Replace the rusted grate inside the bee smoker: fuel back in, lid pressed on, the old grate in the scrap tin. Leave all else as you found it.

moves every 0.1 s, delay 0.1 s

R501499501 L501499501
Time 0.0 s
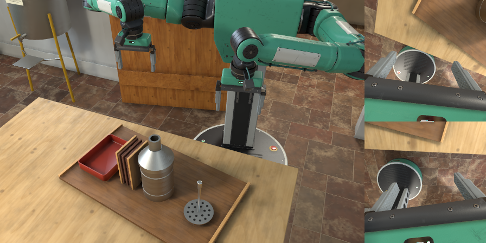C540 R462659515499600500402499517110e417622595 L545657452500600499401500517110e634625471

B503496500
B510487500
B520475500
B528464500
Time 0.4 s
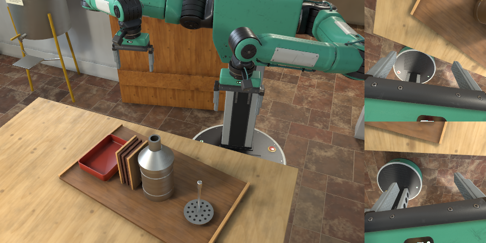C540 R459658514499600500401499517110e415622593 L542657450500600499401500517110e631625470

B533458500
B533458500
B529463499
B523471500
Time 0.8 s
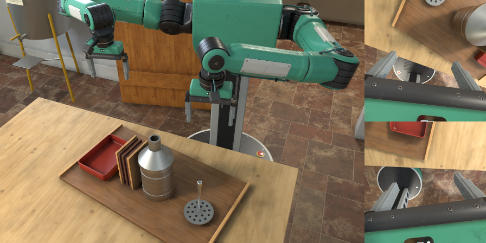C540 R438659502500600501402500517110e396622583 L521658439501600499401501517110e613625460

B514482500
hold
hold
hold
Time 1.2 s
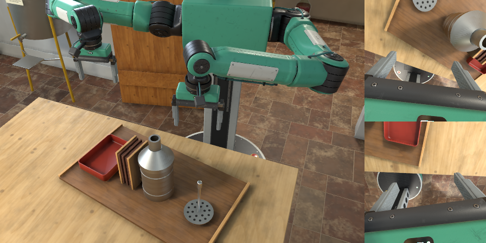C540 R432658499499600500402499517110e387622578 L515657436500600499401500517110e604624455

hold
hold
hold
hold
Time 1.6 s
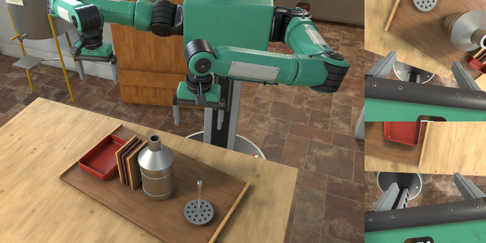C540 R431659499500600500402500517110e387622578 L514657436500600499401501517110e603625455

hold
hold
hold
L489495497500500500460e488487503
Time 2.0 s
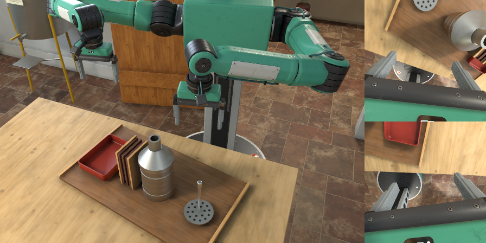C540 R432659499499600500402499517110e387622578 L515657436500600499401500517110e604624455

L476490494500500500460e474479506
L463488490500500500460
L454491487
L452494486
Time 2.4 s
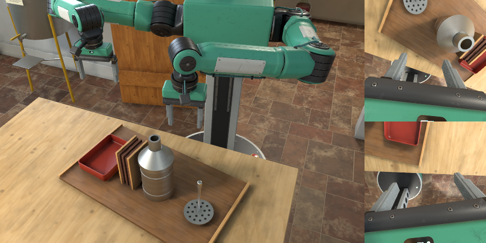C540 R432659499499600500402499517110e387622578 L503654432501600500401501517070e593618457

L455496487
L466498490
L477498494
L490499497
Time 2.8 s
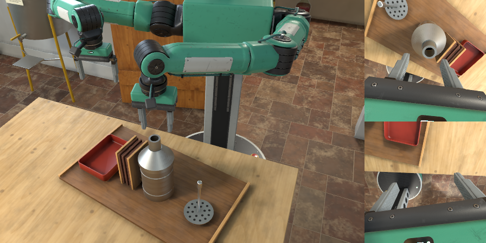C540 R431659499499600500402499517110e387622578 L485652427501600500401501517061e570616464

L498499499
hold
hold
hold
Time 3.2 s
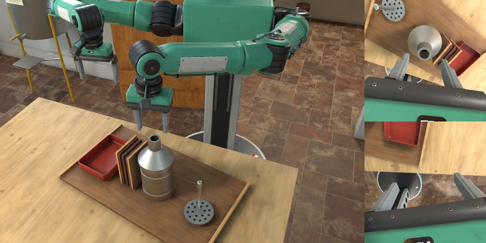C540 R432659499499600500402499517110e387622578 L483652426500600499401500517061e566616466

hold
L502498502
hold
hold
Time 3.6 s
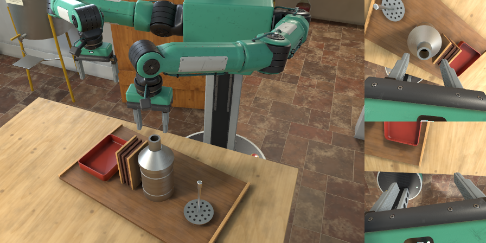C540 R431659499499600500402499517110e387622578 L483652426500600499401500517061e566616466

hold
L502510502
L502522503
L503531502
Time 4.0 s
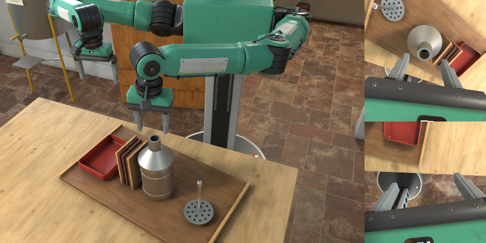C540 R431659499499600500402499517110e387622578 L483655427500600499401500517061e567617466

L503533502
L503526502
L502517502
L501508502
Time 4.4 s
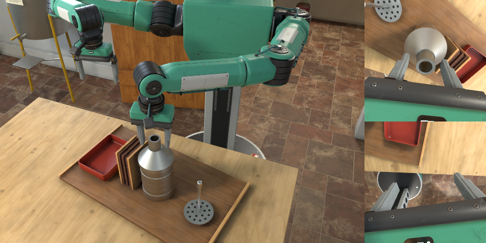C540 R432659499499600500402499517110e387622578 L484667427500600499401501517061e569624463

hold
hold
L502498501500500500460
L502498501500500500460
L501499501500500501460
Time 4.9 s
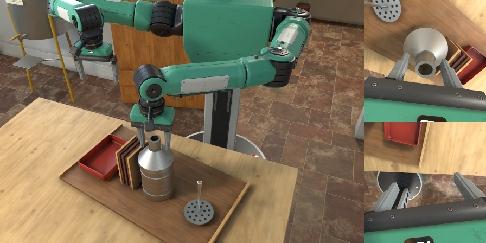C540 R432659499499600500402499517110e387622578 L484669427501600499401501517057e570625463

L501499501500500501464
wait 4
L501498501
L501497501
L501496501
hold
hold
L502495502
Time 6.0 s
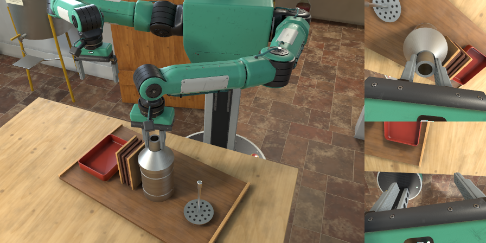C540 R431659499499600500402499517110e387622578 L484669427500600499401501517033e570625463

hold
hold
L501496501501500501500
hold
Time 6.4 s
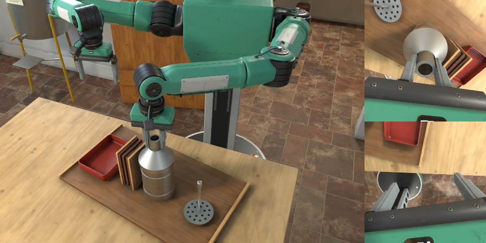C540 R432659499499600500402499517110e387622578 L484668427501600499401501517033e570625463

L501497502
hold
hold
L501497502
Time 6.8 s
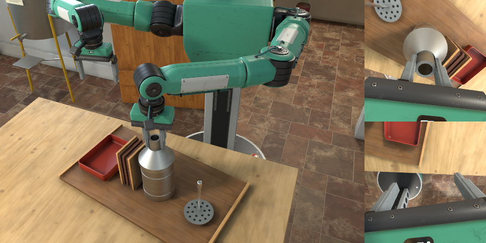C540 R432658499499600500402499517110e387622578 L484668427500600499401500517033e570625463

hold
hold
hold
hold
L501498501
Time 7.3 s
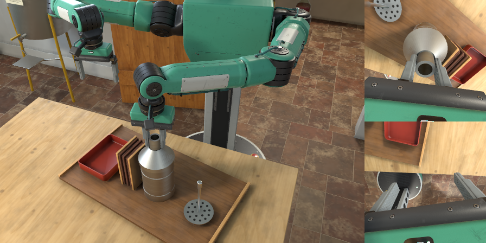C540 R432659499499600500402499517110e387622578 L484668427500600499401501517033e570625463

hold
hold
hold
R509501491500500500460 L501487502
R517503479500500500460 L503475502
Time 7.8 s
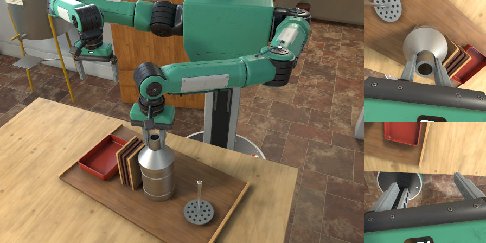C540 R432659499499600500402499517110e387622578 L484668427500600500401501517033e570625463

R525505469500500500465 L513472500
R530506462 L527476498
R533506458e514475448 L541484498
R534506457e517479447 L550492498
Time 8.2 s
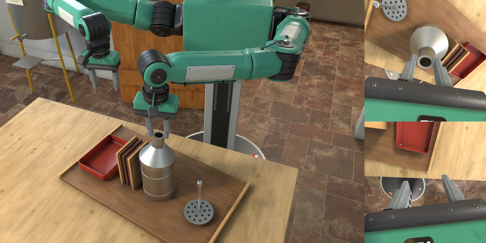C540 R440661487500600501402499517064e390610564 L489658427500600499401500517034e575619462

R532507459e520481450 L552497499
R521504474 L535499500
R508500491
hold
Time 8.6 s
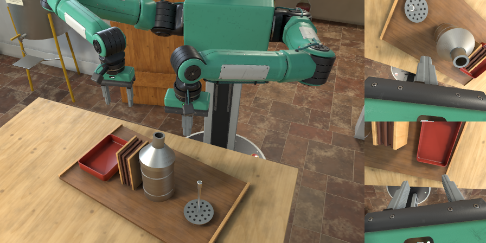C540 R453664470499600501401499517064e397602545 L508656425499600499401499517000e594619457

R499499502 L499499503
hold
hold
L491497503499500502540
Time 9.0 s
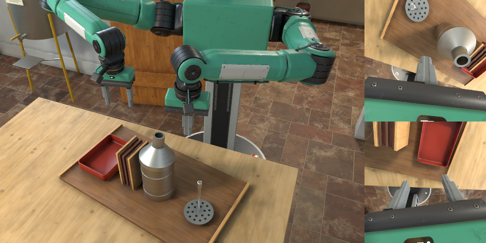C540 R452664471500600500401500517064e397602545 L507656426500600500401500517000e594619457

L476495505497500504540
L464493507495500506540
L461492507495500508530
L469493506496500507500
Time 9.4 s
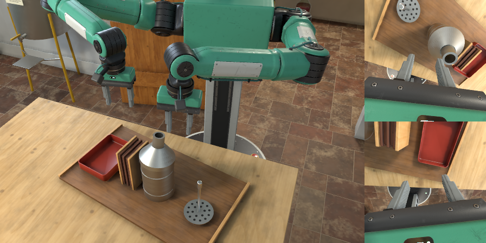C540 R452664470500600500401500517064e397602545 L496654428494600495402495517060e586618459

L480495504497500505500
L491497503
hold
L501499501
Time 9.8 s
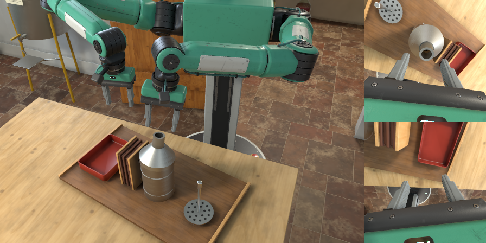C540 R453664470500600500401500517064e397602545 L488653429488599492402490517062e583618460

hold
L501501501
L500509500
R501499501 L498519500
L497526500
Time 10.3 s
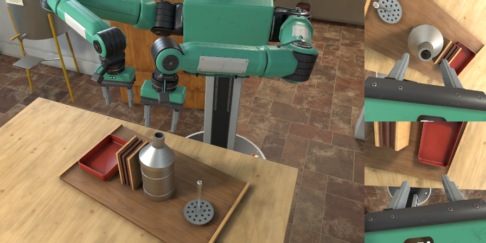C540 R453664470500600500401500517064e397602545 L488654429488599492402489517062e583619459

L496527499
L498522500
L499515500
L500507501499500500500
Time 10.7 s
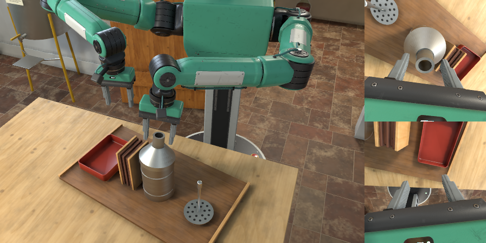C540 R452664470500600500401500517064e397602545 L486665428488599492402490517062e582625459

hold
hold
L502499501500500500460
L502499500500500500460
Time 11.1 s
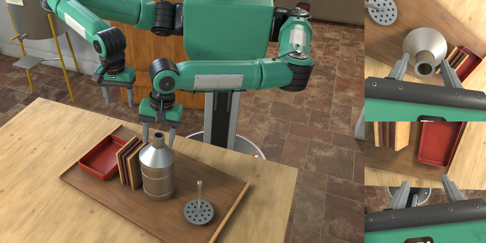C540 R453664470500600500401500517064e397602545 L486667428488599491402490518062e581626459

L502499501500500500460
L501499501500500500461
hold
hold
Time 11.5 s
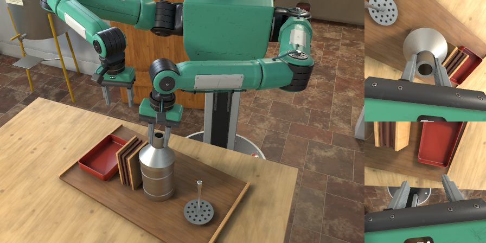C540 R453664470500600500401500517064e397602545 L486667428488599491402490518032e582626459

hold
hold
L501490501502500497500
L501482501504500495500
L500479500506500493500
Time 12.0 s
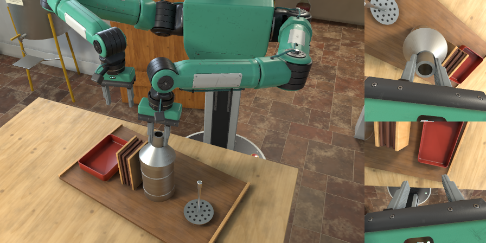C540 R453664470500600500401500517064e397602545 L486664428492600494402493517032e578623460

L500482500506500492500
L500488500
hold
L503499501500500500500
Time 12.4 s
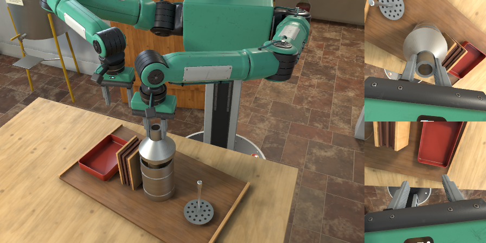C540 R452664470500600500401500517064e397602545 L485659428500600500401500517032e571620463

hold
L503498501
L511493500
R502499500 L522488500
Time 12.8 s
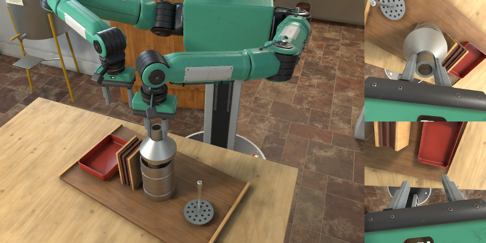C540 R452664470500600500401500517064e397602545 L486659428500600500401500517032e571620463

R509500491 L537489499
R517502480 L548494498
R525505470 L554498497
R529506463 L554499497
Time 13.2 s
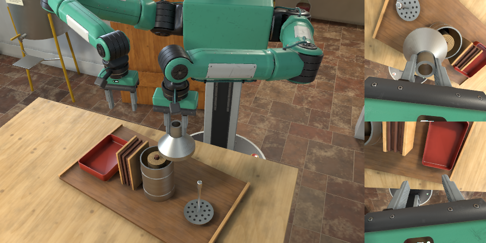C540 R457665464500600500401500517064e400601540 L502656427499600499401499517032e586619458

R531506460e530492455 L553499498
R531506460e532494456 L552499498
R531506460e533499457 L553499498
R531506460e534502459 L552499498
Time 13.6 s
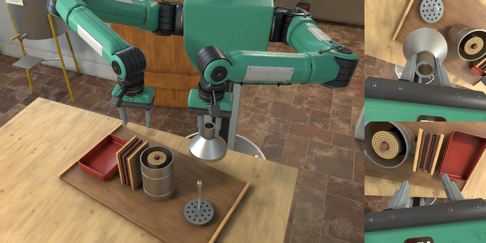C540 R470668447500600501401499517064e412598521 L524656425499600500401499517032e608620455

R530506460 L553499498
R528505464 L553498498e546497508
R522504473 L552498499e544491511
R515502482 L551498499e541494512
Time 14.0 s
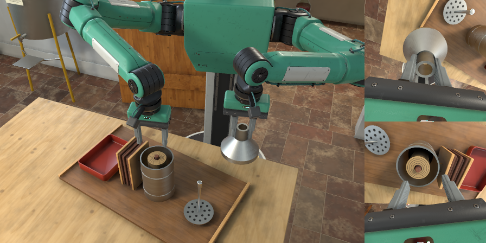C540 R482671430500600501401500517064e426599505 L547656423499600500401499517032e629621457

R507500491 L549499499
L545499498
L535499499500500499500
L524499499
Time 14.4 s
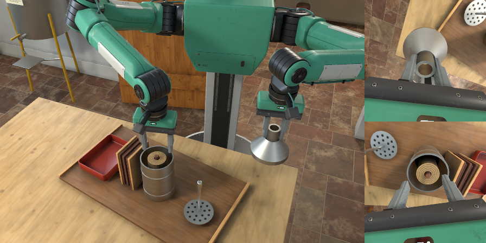C540 R485672427500600501401500517064e431600501 L567656422499600500401499517032e647620463

L511499500
R499499501
hold
hold
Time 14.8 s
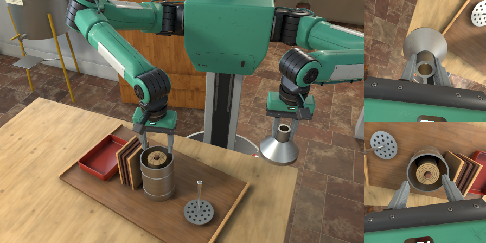C540 R485672427500600500401500517064e431600501 L572656422500600500401500517032e652621465

hold
hold
R500498502
R500498503
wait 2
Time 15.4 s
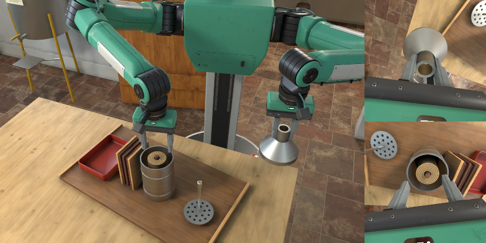C540 R485671427500600500401500517064e430600501 L571656422500600500401500517032e652621465

hold
R497509502
R495520504
R496528503
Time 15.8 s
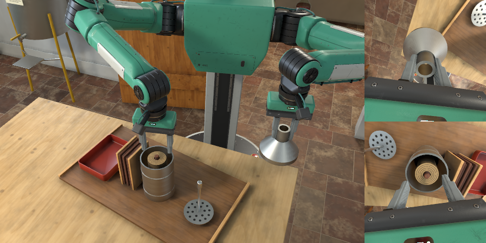C540 R484674427500600500401499517064e430601501 L571656422500600500401500517032e652621465

R498528502
R500523502
R500515502e502506496
R500507501 L500498502
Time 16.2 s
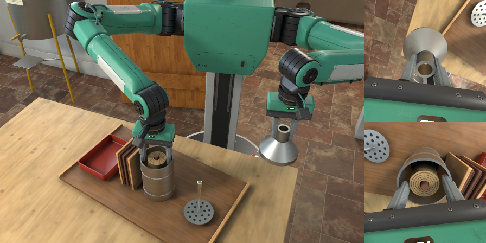C540 R483685428500600501401500517064e429606500 L571656422500600500401500517032e652621465

hold
R500500501
R500500501500500500484
R500499501
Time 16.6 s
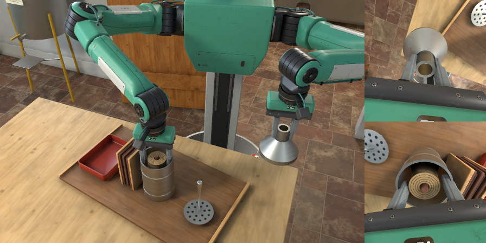C540 R483687428500600500401500517055e429606499 L571656422500600500401500517032e652621465

hold
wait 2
R500499502499500500490
hold
R500499501500500500500
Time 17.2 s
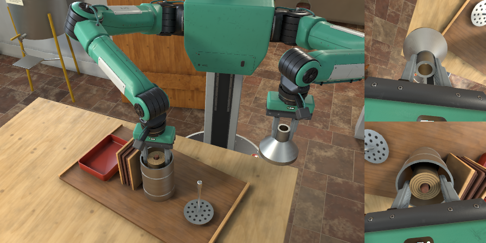C540 R483686428500600500401500517054e429606500 L571656422500600500401500517032e652621465

hold
hold
R500488501
R500475501
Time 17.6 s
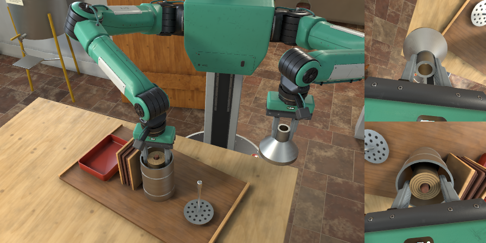C540 R483686428500600500401500517054e429606500 L571656422500600500401500517032e652621465

R500462501
R500455502
R500451501e505480506
R500451501e507480505
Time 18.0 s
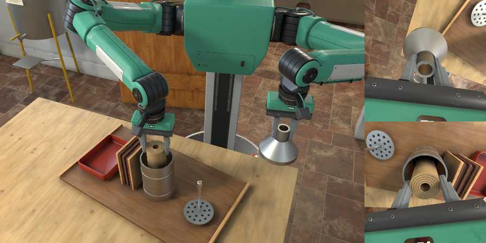C540 R483672428500600500401500517054e429601502 L571656422500600500401500517032e652621465

R501452501e508482504
R501456503e507485504
R504464514e501486508
R507473526e495487512
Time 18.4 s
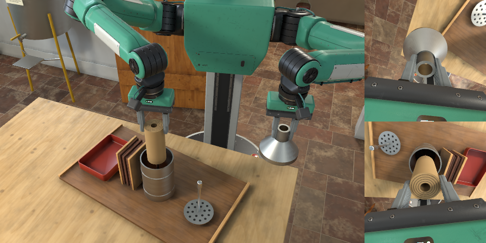C540 R483653428500600500401500517054e431592505 L571656422500600500401500517032e652621465

R508484533e492490514
R509494535e491493513
R510504537e489496513
R511512539e489499511
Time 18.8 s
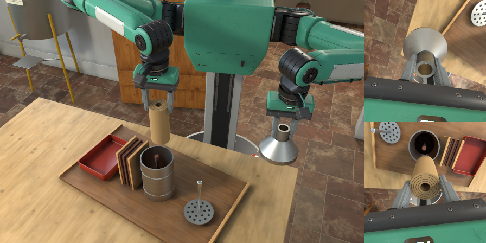C540 R487645442500600499401500517054e426586514 L571656422500600500401500517032e652621465

R509527532e490507505
R506541522e493514497
R503551511e495519491
R501554504e497521487
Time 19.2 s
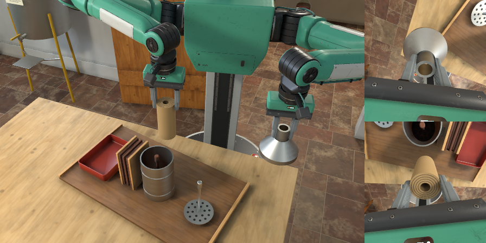C540 R491656453499600500401499517054e423589515 L571656422500600500401500517032e652621465

R500553501e499522485
R500549502e500521486
R500538502e501518489
R500526501e501513492
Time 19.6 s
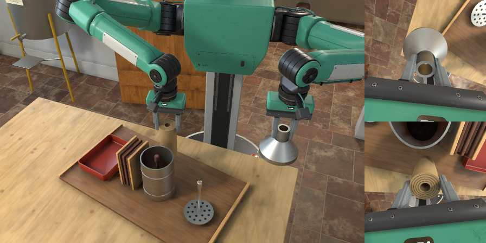C540 R491681454500600500401500517054e422599509 L571656422500600500401500517032e652621465

R500512501
hold
hold
hold
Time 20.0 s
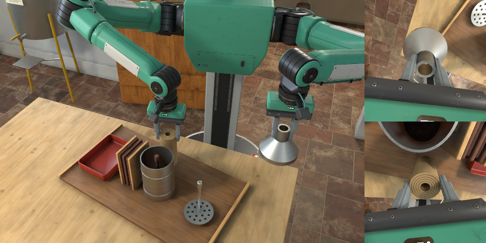C540 R491686454500600500401500517054e422600508 L571656422500600500401500517032e652621465

R500506501
R499513501
R499513501
R500508501
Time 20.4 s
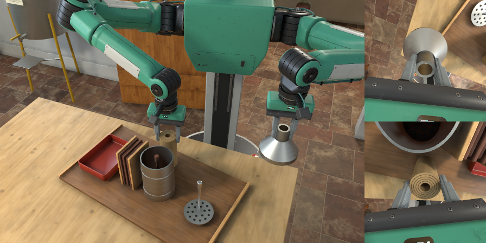C540 R491689454500600500401500517054e422602508 L571656422500600500401500517032e652621465

R500504501
R500502501500500500518
hold
hold
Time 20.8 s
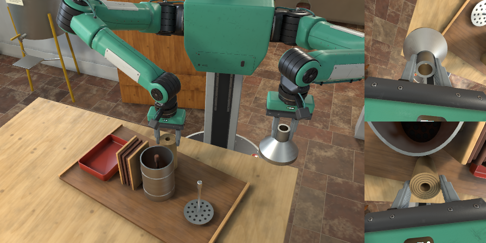C540 R491692454500600500401500517060e422603507 L571656422500600500401500517032e652621465

hold
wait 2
R500477501
R500457500e500482509
R498456493e503482507
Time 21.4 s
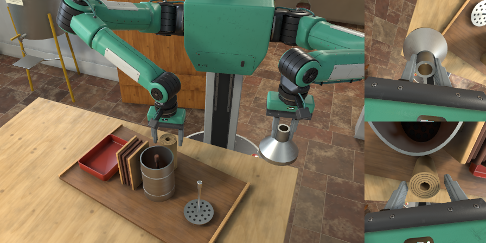C540 R491686454500600500401500517072e421600509 L571656422500600500401500517032e652621465

R496467483
R492480469
R489490460500500500464
R488496459e514508483
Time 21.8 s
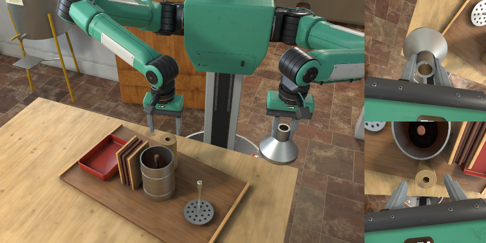C540 R489674446500600500401500517072e423597509 L571656422500600500401500517032e652621465

R489498462e515507484
R491499472e512507486
R494500482e508507490
R497499491e505504494
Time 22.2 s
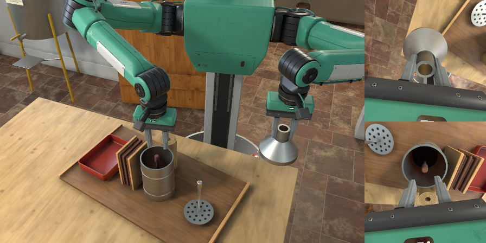C540 R484673430500600501401500517036e428600503 L571656422500600500401500517032e652621465

hold
hold
hold
R500513501
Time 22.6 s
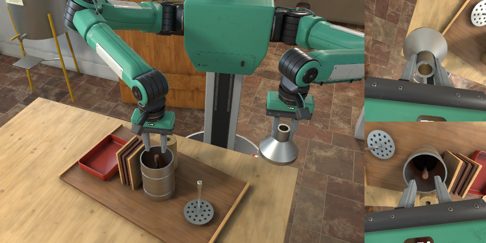C540 R483673428500600500401500517036e429601502 L571656422500600500401500517032e652621465

R500526501
R500529501
R500522501
R500511501
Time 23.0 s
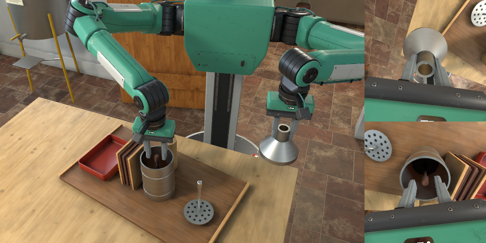C540 R483682428500600500401500517036e429605500 L571656422500600500401500517032e652621465

hold
hold
R500499502500500500464
hold
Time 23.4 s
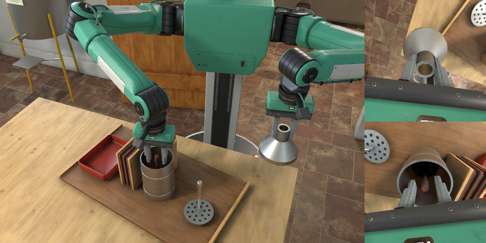C540 R483685428500600500401500517036e429606500 L571656422500600500401500517032e652621465

R500499501
hold
hold
hold
R500487501
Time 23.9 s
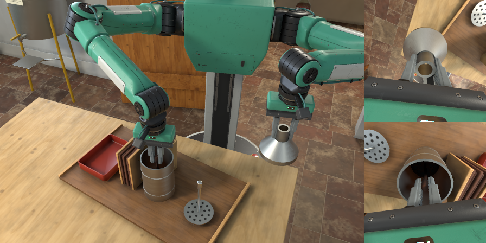C540 R483685428500600500401500517012e429606500 L571656422500600500401500517032e652621465

R500474501e503488503
R500461501e504483505
R501453502e504482506
R500449501e505482506
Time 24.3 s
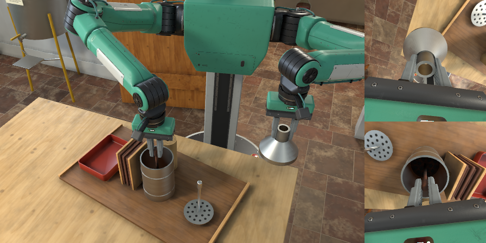C540 R483676428500600500401500517012e429602501 L571656422500600500401500517032e652621465

R500450501e506482505
R500453501e507483504
R498456502
R489464509
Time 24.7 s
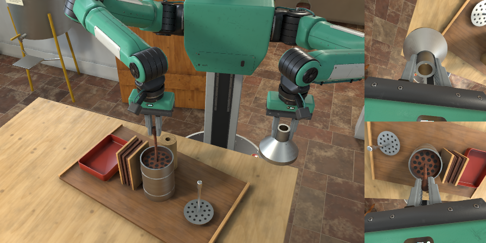C540 R483655428500600500401500517012e431593505 L571656422500600500401500517032e652621465

R478473517
R466484525
R458493530e469501530
R455497532e467504534
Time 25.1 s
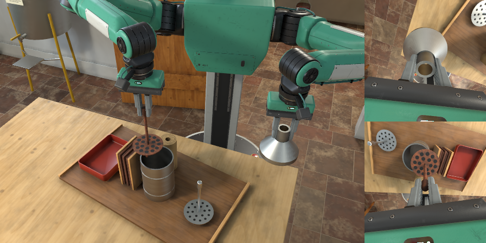C540 R473643435500600500401500517012e421590516 L571656422500600500401500517032e652621465

R455499533e468507535
R456499532e470510534 L500499501
R456499532e471512535
R456499533e473514536
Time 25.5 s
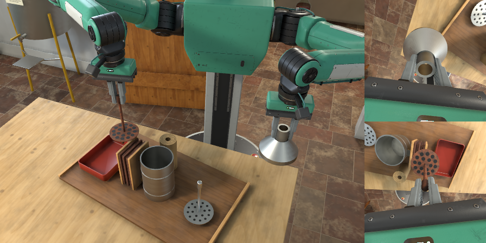C540 R456643447500600500401500517012e410592529 L571656422500600500401500517032e652621465

R457501532e475516537
R459507530e478518534
R462517528e480521531
R474532519e485521521
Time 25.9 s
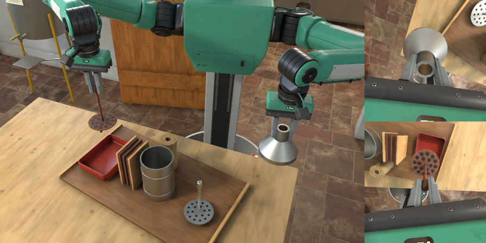C540 R435646462500600500402500517012e396602549 L571656422500600500401500517032e652621465

R487544510
R497549504
R500547502
R501538501
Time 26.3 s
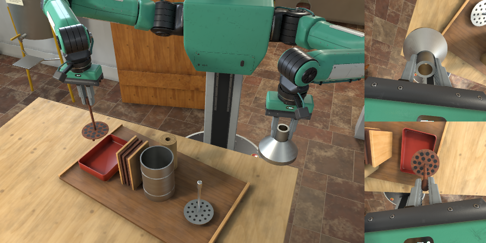C540 R429662466500600501402500517012e393608552 L571656422500600500401500517032e652621465

R501525502e499506497
R501511501e500501498
R502502501e501499497
hold
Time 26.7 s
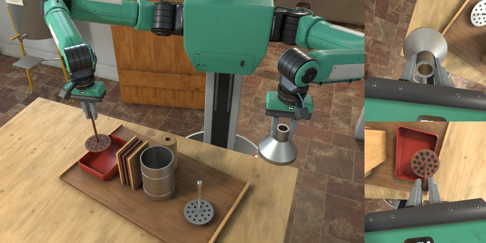C540 R429674466500600500402500517012e392612551 L571656422500600500401500517032e652621465

R501498501
hold
hold
R512501493
R522505487
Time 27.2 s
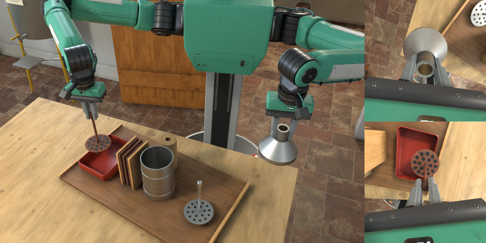C540 R429674466500600500402500517012e392612551 L571656422500600500401500517032e652621465

R521515488
R512524494
R505523499e502504491
R501515501e501502495
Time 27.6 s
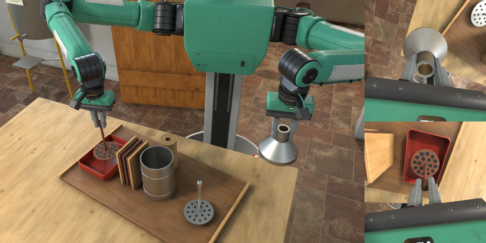C540 R436681461500600501401499517012e395612543 L571656422500600500401500517032e652621465

R501507501
R501503501500500500524
hold
hold
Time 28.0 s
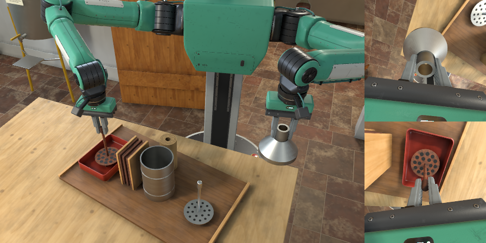C540 R437686461500600500401500517031e395613543 L571656422500600500401500517032e652621465

hold
hold
hold
R501486501
R502474500
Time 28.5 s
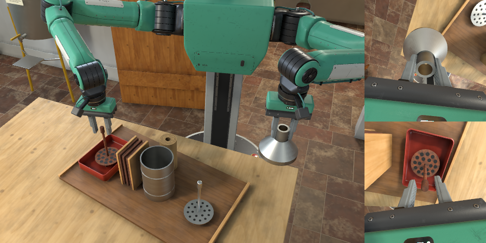C540 R437685461500600501401500517036e395613543 L571656422500600500401500517032e652621465

R512471493
R524477484e515484476
R537485475e522482464
R545493469e528485455
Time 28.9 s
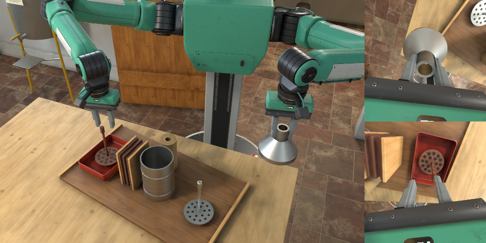C540 R443675456500600500401500517036e398608539 L571656422500600500401500517032e652621465

R547498467e531490453
R547499467e533493454
R546499468e535495457
R547499468e537498458
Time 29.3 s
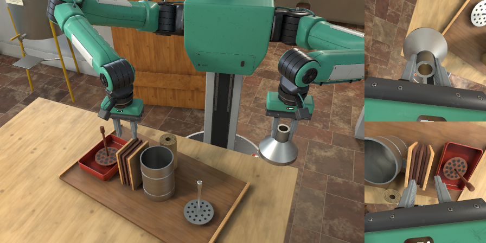C540 R463674442500600501401500517036e410603520 L571656422500600500401500517032e652621465

R547499467e540500459
R547499467e542502461
R546499467e544504464
R546499468e546506466
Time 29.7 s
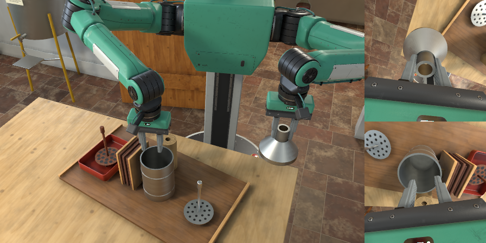C540 R483674427500600501401500517036e427602503 L571656422500600500401500517032e652621465

R546498468
R545499468
R545499468
R542499470
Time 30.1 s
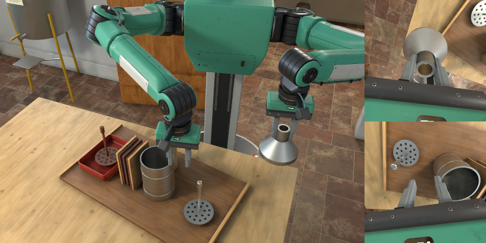C540 R503674412500600501401500517036e447605489 L571656422500600500401500517032e652621465

R533499476
R522499484498500500500
R510499493
hold
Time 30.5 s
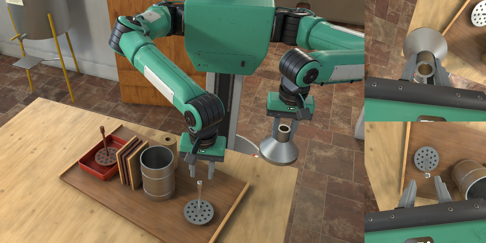C540 R516674403500600500402500517036e465610482 L572656422500600500401500517032e652621465

hold
hold
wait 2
R499499501
R498499501
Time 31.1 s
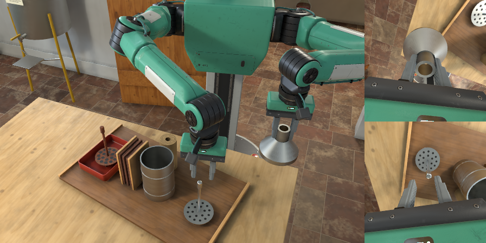C540 R516674403500600500402500517036e466610482 L571656422500600500401500517032e652621465

hold
hold
hold
R496513504e499506498
R493527506e495510498
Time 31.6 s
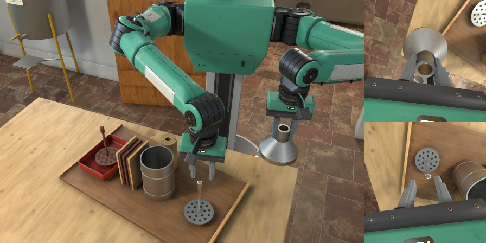C540 R516674403500600500402500517036e465610482 L571656422500600500401500517032e652621465

R494530505
R497524502
R499513501
hold
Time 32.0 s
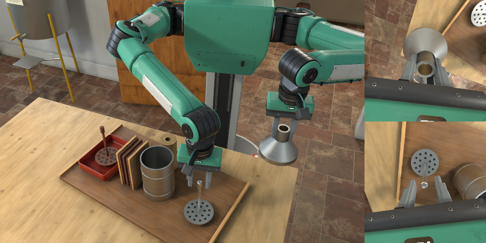C540 R514685404500600500402500517036e463614481 L571656422500600500401500517032e652621465

hold
R499498502500500500464
hold
hold
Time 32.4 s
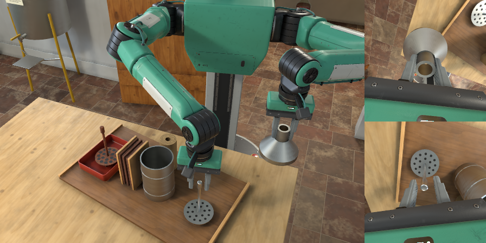C540 R514686404500600500402500517021e463614481 L571656422500600500401500517032e652621465

hold
hold
hold
R499487501
R499474501
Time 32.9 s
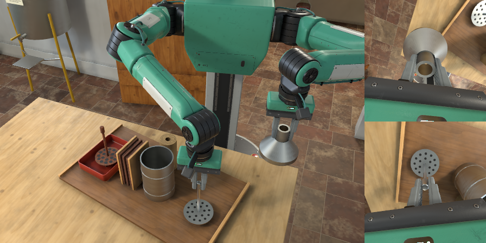C540 R514686404500600500401500517012e463614481 L571656422500600500401500517032e652621465

R500460502
R500452502
R499449502
R499450501
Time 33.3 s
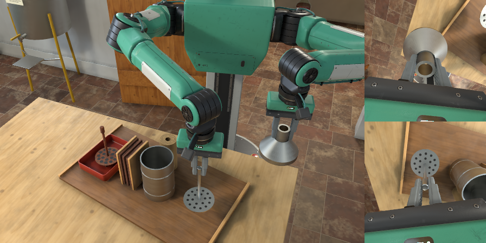C540 R514669404500600500402500517012e464608483 L571656422500600500401500517032e652621465

R499451501e512482504
R499454503e512482504
R491463509
R481473515
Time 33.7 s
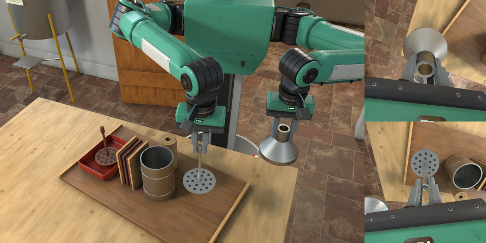C540 R514649404500600500402500517012e467599485 L571656422500600500401500517032e652621465

R470484523
R463492529
R461496531
R461499531e459495523
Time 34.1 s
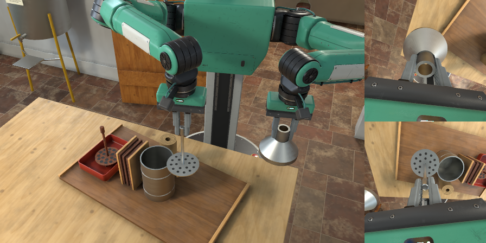C540 R498643416500600499402500517012e448592495 L571656422500600500401500517032e652621465

R463501530e462496523
R467504527e467500520
R476507520
R485509513
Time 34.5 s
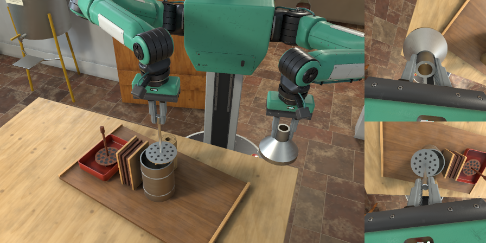C540 R486644426500600499402500517012e435590503 L571656422500600500401500517032e652621465

R494505506
R499501502
hold
hold
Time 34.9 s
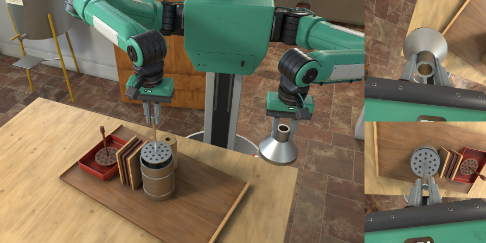C540 R483647428500600500402500517012e431592505 L571656422500600500401500517032e652621465

R499504502
R499509503
R499512503
R500512502
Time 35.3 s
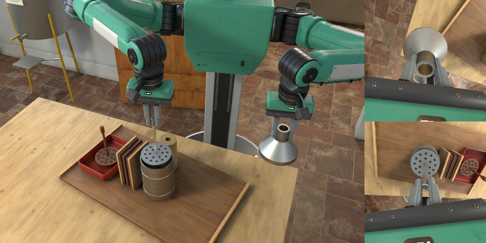C540 R483649428500600500402500517012e430592505 L571656422500600500401500517032e652621465

R500510501
R500508501
R500504501
hold
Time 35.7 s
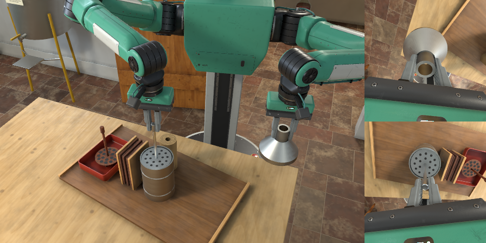C540 R483654428500600500402500517012e430595505 L571656422500600500401500517032e652621465

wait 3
R501499502
hold
hold
R500499501
hold
hold
R500513501
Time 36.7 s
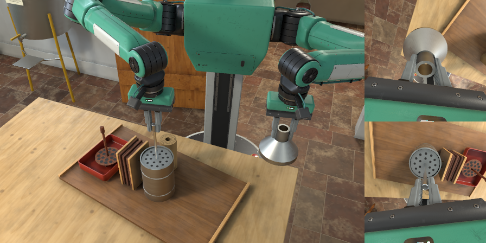C540 R483654428500600500402500517012e430595505 L571656422500600500401500517032e652621465

R500529501e499512494
R500544501e498517493
R500549501e498521491
R500549502e499523490
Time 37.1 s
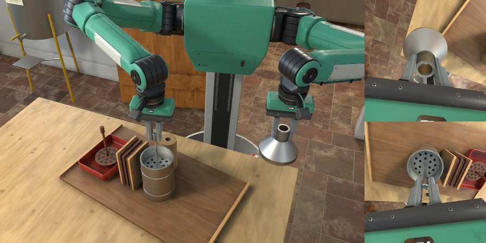C540 R483668428500600500401500517012e428601502 L571656422500600500401500517032e652621465

R500540502e500519491
R500527502e501514493
R500515501e501510495
R500507502e502506496
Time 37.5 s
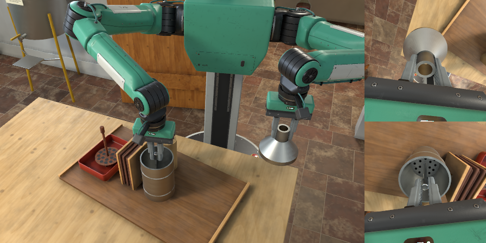C540 R483683428500600500401500517012e428606500 L571656422500600500401500517032e652621465

R500502501500500500523
hold
hold
hold
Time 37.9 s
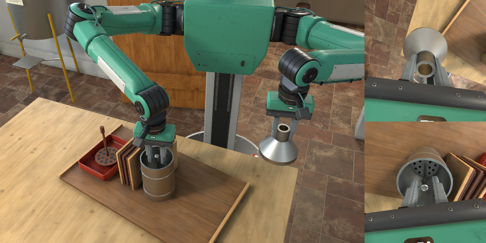C540 R483685428500600500401500517035e428607500 L571656422500600500401500517032e652621465

hold
hold
R500487502
R501476504
R504473515
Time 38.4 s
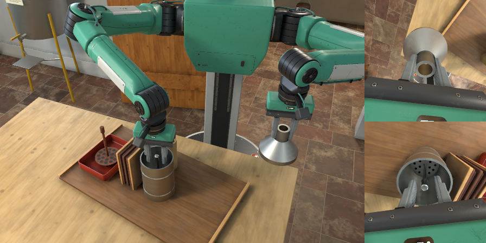C540 R483684428500600500401500517035e428606500 L571656422500600500401500517032e652621465

R508478527500500499536
R509486534e491488513
R509494536
R510502539
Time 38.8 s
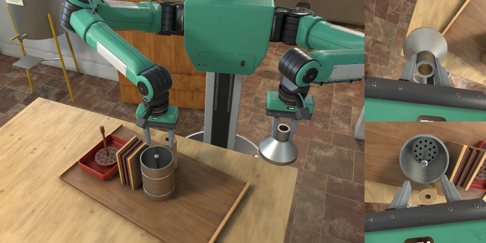C540 R486675437500600499401501517070e424601506 L571656422500600500401500517032e652621465

R512508540501500500500
R509515531
R505517518e499504499
R502511508
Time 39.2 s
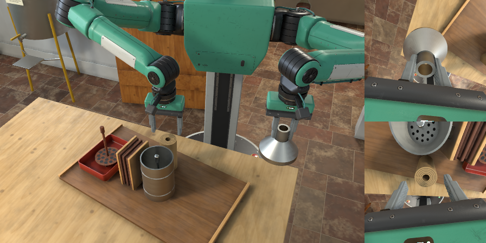C540 R491679453500600500401500517071e420600510 L571656422500600500401500517032e652621465

R500503503
hold
hold
R500512501
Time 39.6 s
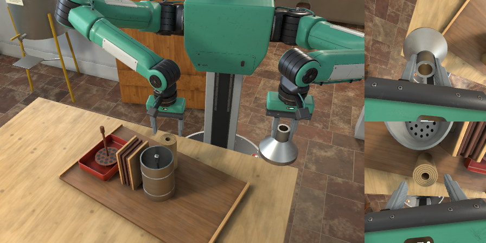C540 R491681454500600500401500517071e420600510 L571656422500600500401500517032e652621465

R500524501
R500526501
R500520501
R500510501
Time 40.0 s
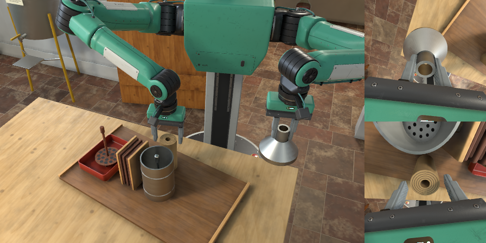C540 R491690454500600500401500517071e420604508 L571656422500600500401500517032e652621465

R500503502
hold
R500499501500500500476
hold
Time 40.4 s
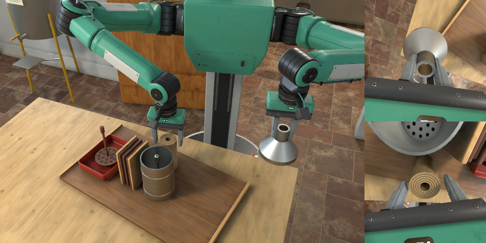C540 R491692454500600500401500517071e420606507 L571656422500600500401500517032e652621465

hold
hold
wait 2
R500489501500500500490
R500477501e501489504
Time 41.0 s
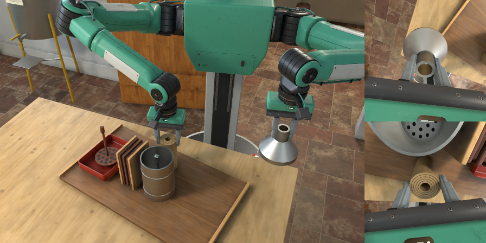C540 R491692454500600500401500517054e421606507 L571656422500600500401500517032e652621465

R500465501e501484507
R500457501e501482509
R500454501e501483509
R500453501e502483509
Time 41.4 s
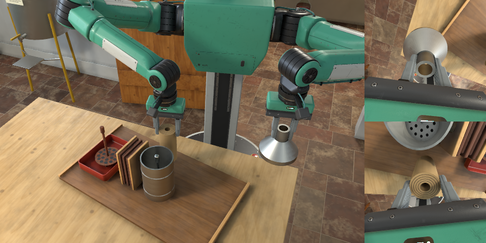C540 R491679454500600500401500517054e420599510 L571656422500600500401500517032e652621465

R500453501e503483508
R499453499e504484507
R497455490e507487502
R494461479e511491496
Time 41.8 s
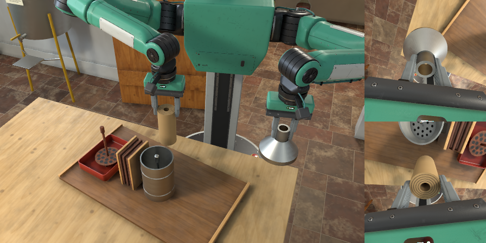C540 R491659454500600500401500517054e421591515 L571656422500600500401500517032e652621465

R492474470e513496490
R491488467
R490498463
R489503463
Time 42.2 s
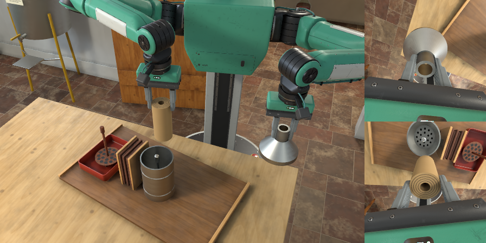C540 R487647442501600501401500517054e426589512 L571656422500600500401500517032e652621465

R491507470
R494509480
R497506491
hold
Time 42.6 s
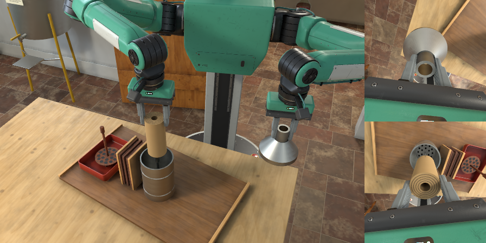C540 R484650429500600501401500517054e430593505 L571656422500600500401500517032e652621465

R500499502499500500500
hold
hold
R500502501e503499498
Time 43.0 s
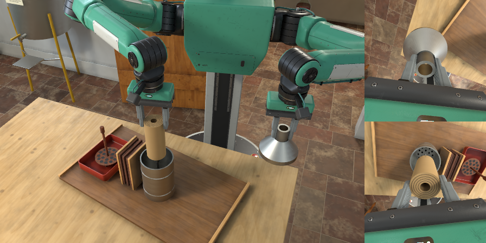C540 R483651428500600500401500517054e430594505 L571656422500600500401500517032e652621465

R501505501
R501507501
R500508502
R499505502
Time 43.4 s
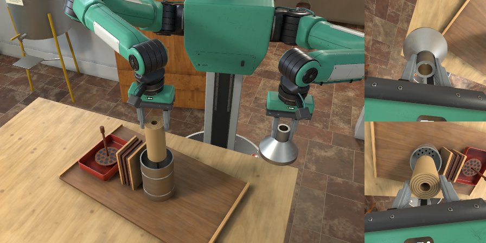C540 R484653428500600500401500517054e430594505 L571656422500600500401500517032e652621465

hold
hold
R501499501
hold
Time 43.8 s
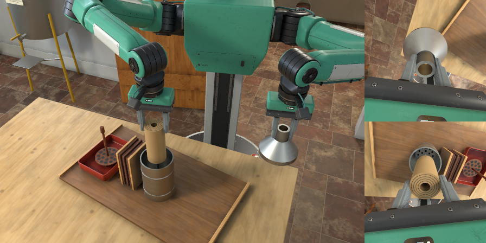C540 R483654428500600500401500517054e430594505 L571656422500600500401500517032e652621465

hold
R500514501
R500530501
R499545501
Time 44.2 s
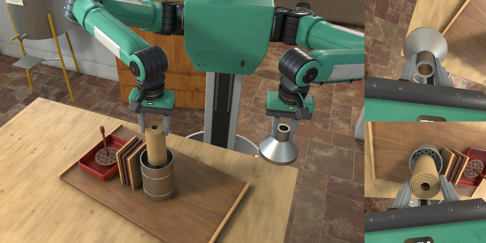C540 R484659428500600500401500517054e430595504 L571656422500600500401500517032e652621465

R499551501e498521491
R500550502e500520491
R501542502e501519491
R500528502
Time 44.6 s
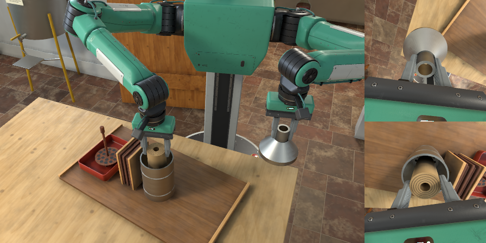C540 R484680428500600500401500517054e428604501 L571656422500600500401500517032e652621465

R500516501
R500507501
R500503501500500500510
R500500501500500500508
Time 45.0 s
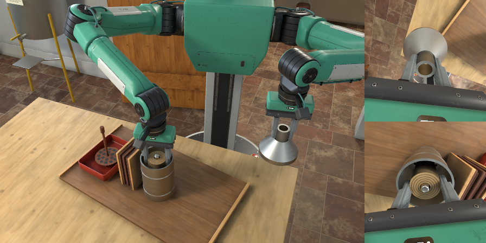C540 R484686428500600500401500517056e428608500 L571656422500600500401500517032e652621465

hold
hold
hold
hold
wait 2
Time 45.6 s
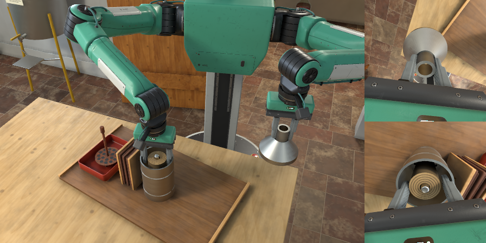C540 R484687428500600500401500517062e428608499 L571656422500600500401500517032e652621465

hold
R500480501 L489499502
R498463502 L476500503
R487459508 L462501504
R474469514500500500540e484486520 L454502504
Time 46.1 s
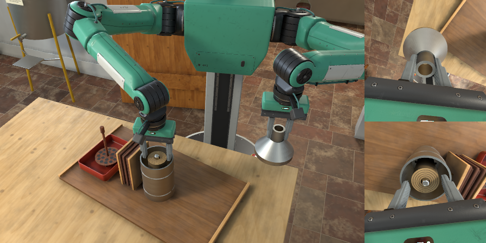C540 R484679428500600500401500517062e428605501 L566656422500600500401500517032e648621463

R460480519500500500540 L450502504
R452489523500500500540 L450502504
R449494525500500500522 L451502504
R449495526e470505535 L451502504e455496493
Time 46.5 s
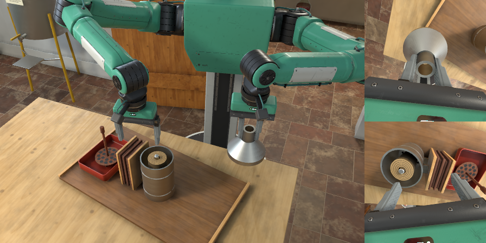C540 R465669437500600500401500517110e413602517 L543658424500600500401500517032e626620457

R450496526e473505535 L452502504
R450496525e474508535 L452501504
R451496524e476511534 L454501504
R454496523e480510532 L458502503
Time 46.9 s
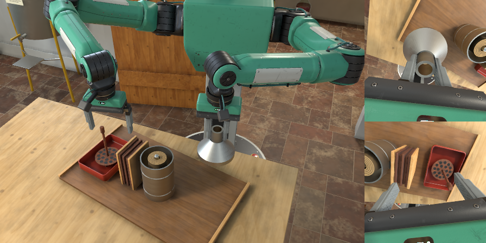C540 R446668446501600500401501517110e404604529 L525659425500600500401500517032e611618456

R464497519e486508524 L468502503
R477497513e492505515 L479500502
R490497506500500501500 L491499501
R498498502
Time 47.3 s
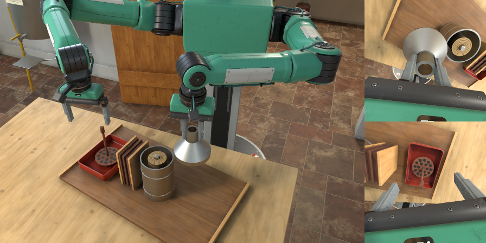C540 R429668454501600500401501517110e396608542 L509660426500600500401500517032e596618457

hold
R501499501
hold
hold
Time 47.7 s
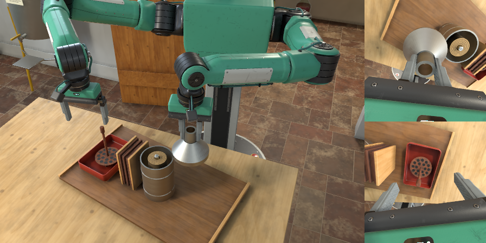C540 R429667454500600500401500517110e396608542 L509660426500600500401500517032e596618457

L502499501
L503499501
hold
hold
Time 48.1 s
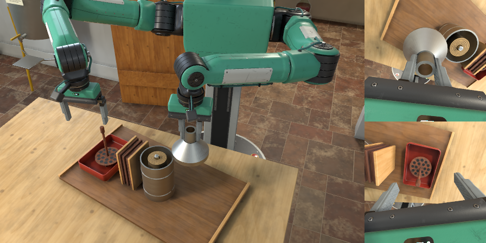C540 R429667454500600500401500517110e396608542 L509660426500600500401500517032e597618457

hold
L491499502
L479499502
L466500502
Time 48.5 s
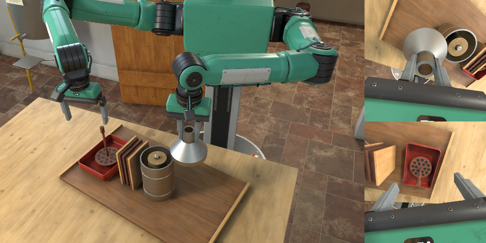C540 R429667454500600500401500517110e396608542 L506660426500600500401500517032e595618457

L458501502
L458503503
L464504503
L477507502
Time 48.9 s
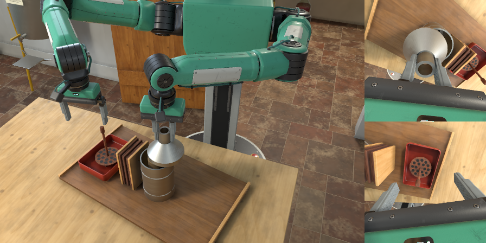C540 R429668454500600500401500517110e396608542 L489661427501600500401501517032e577619461

L489509501
L498510500
L501510501
L501510502
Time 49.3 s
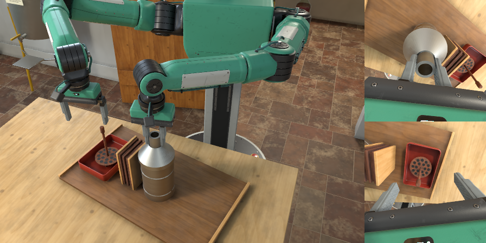C540 R429667454500600500401500517110e397608542 L484666426500600500401500517032e570621464

L501509502
L501508501
L501508501
L501510501
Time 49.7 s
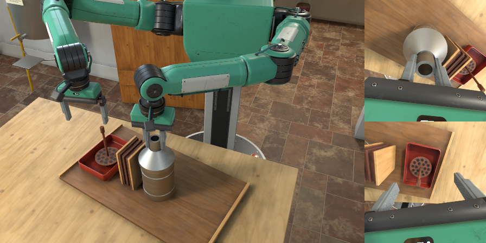C540 R429667455500600500401500517110e396608542 L484669427500600499401500517032e570623463

L501511501
L501511501
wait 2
L501505501
L501500501
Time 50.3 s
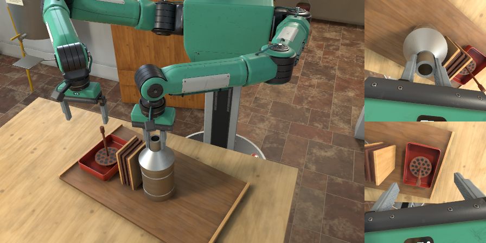C540 R429667455500600500401500517110e397608542 L484669427500600499401500517032e570623463

L501497501
L501496501
hold
hold
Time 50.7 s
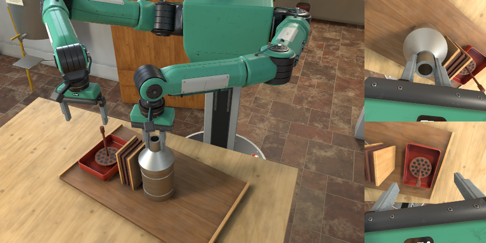C540 R429668454500600500401500517110e397608542 L484669426500600500401500517032e570623463

hold
hold
L502498501500500500500
hold
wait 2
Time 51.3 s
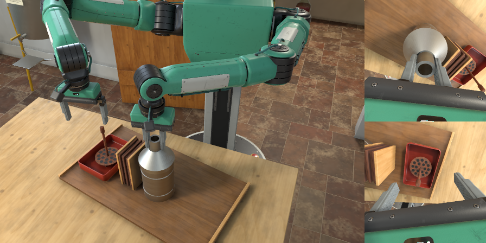C540 R429667454500600500401500517110e396608542 L484669426500600499402500517032e570623463

L501499501500500500500
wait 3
L501498501500500500518
L502499502
L502499502
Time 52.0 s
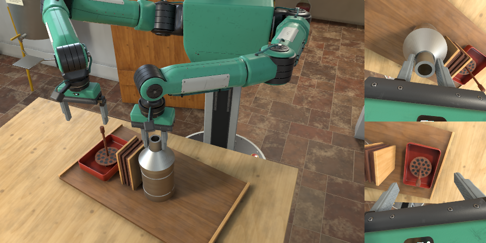C540 R429667454500600500401500517110e396608542 L484669426500600499402500518050e570623463

hold
L501499501500500500540
L501490501501499500540
L501476501501499500538
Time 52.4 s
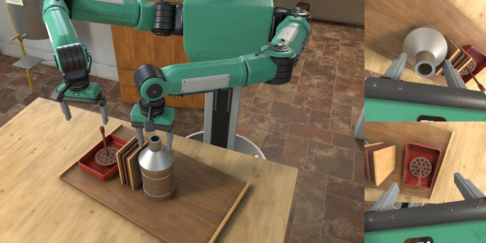C540 R429667454500600500401500517110e396608542 L484669427500600500402500517083e570623463

L507464501
L516458501
L530463499
L544475498
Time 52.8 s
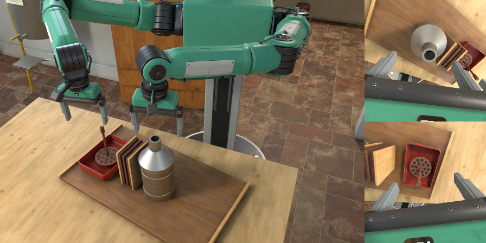C540 R429667454500600500401500517110e396608542 L488653427500600500401500517110e571616464

L552484498
L553489498
L545492499500500500500
L532494500
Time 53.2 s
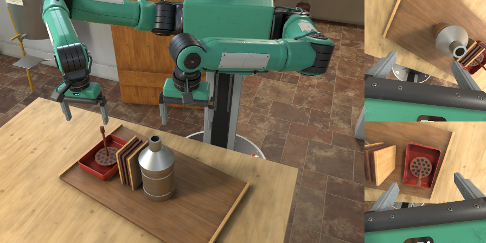C540 R429667454500600500401500517110e396608542 L509647425500600500401500517110e592612459

L519496501
hold
hold
L501500501
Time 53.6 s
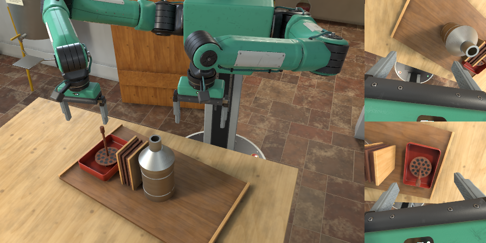C540 R429667454500600500401500517110e396608542 L515646425500600500401500517110e601612458

hold
hold
L503500501
hold
hold
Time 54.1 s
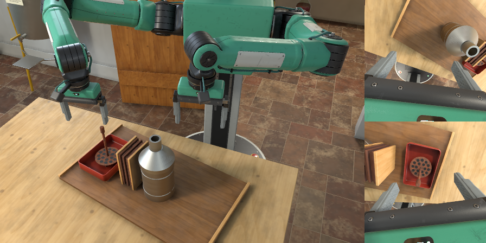C540 R429667454500600500401500517110e396608542 L516646425500600500401500517110e601612458

hold
hold
hold
hold
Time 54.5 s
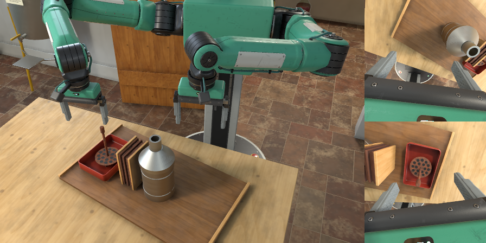C540 R429667454500600500401500517110e396608542 L516647425500600500401500517110e601612458

hold
hold
hold
hold
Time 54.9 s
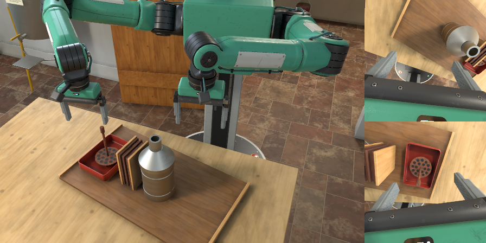C540 R429667454500600500401500517110e396608542 L516646425500600500401500517110e601612458

done
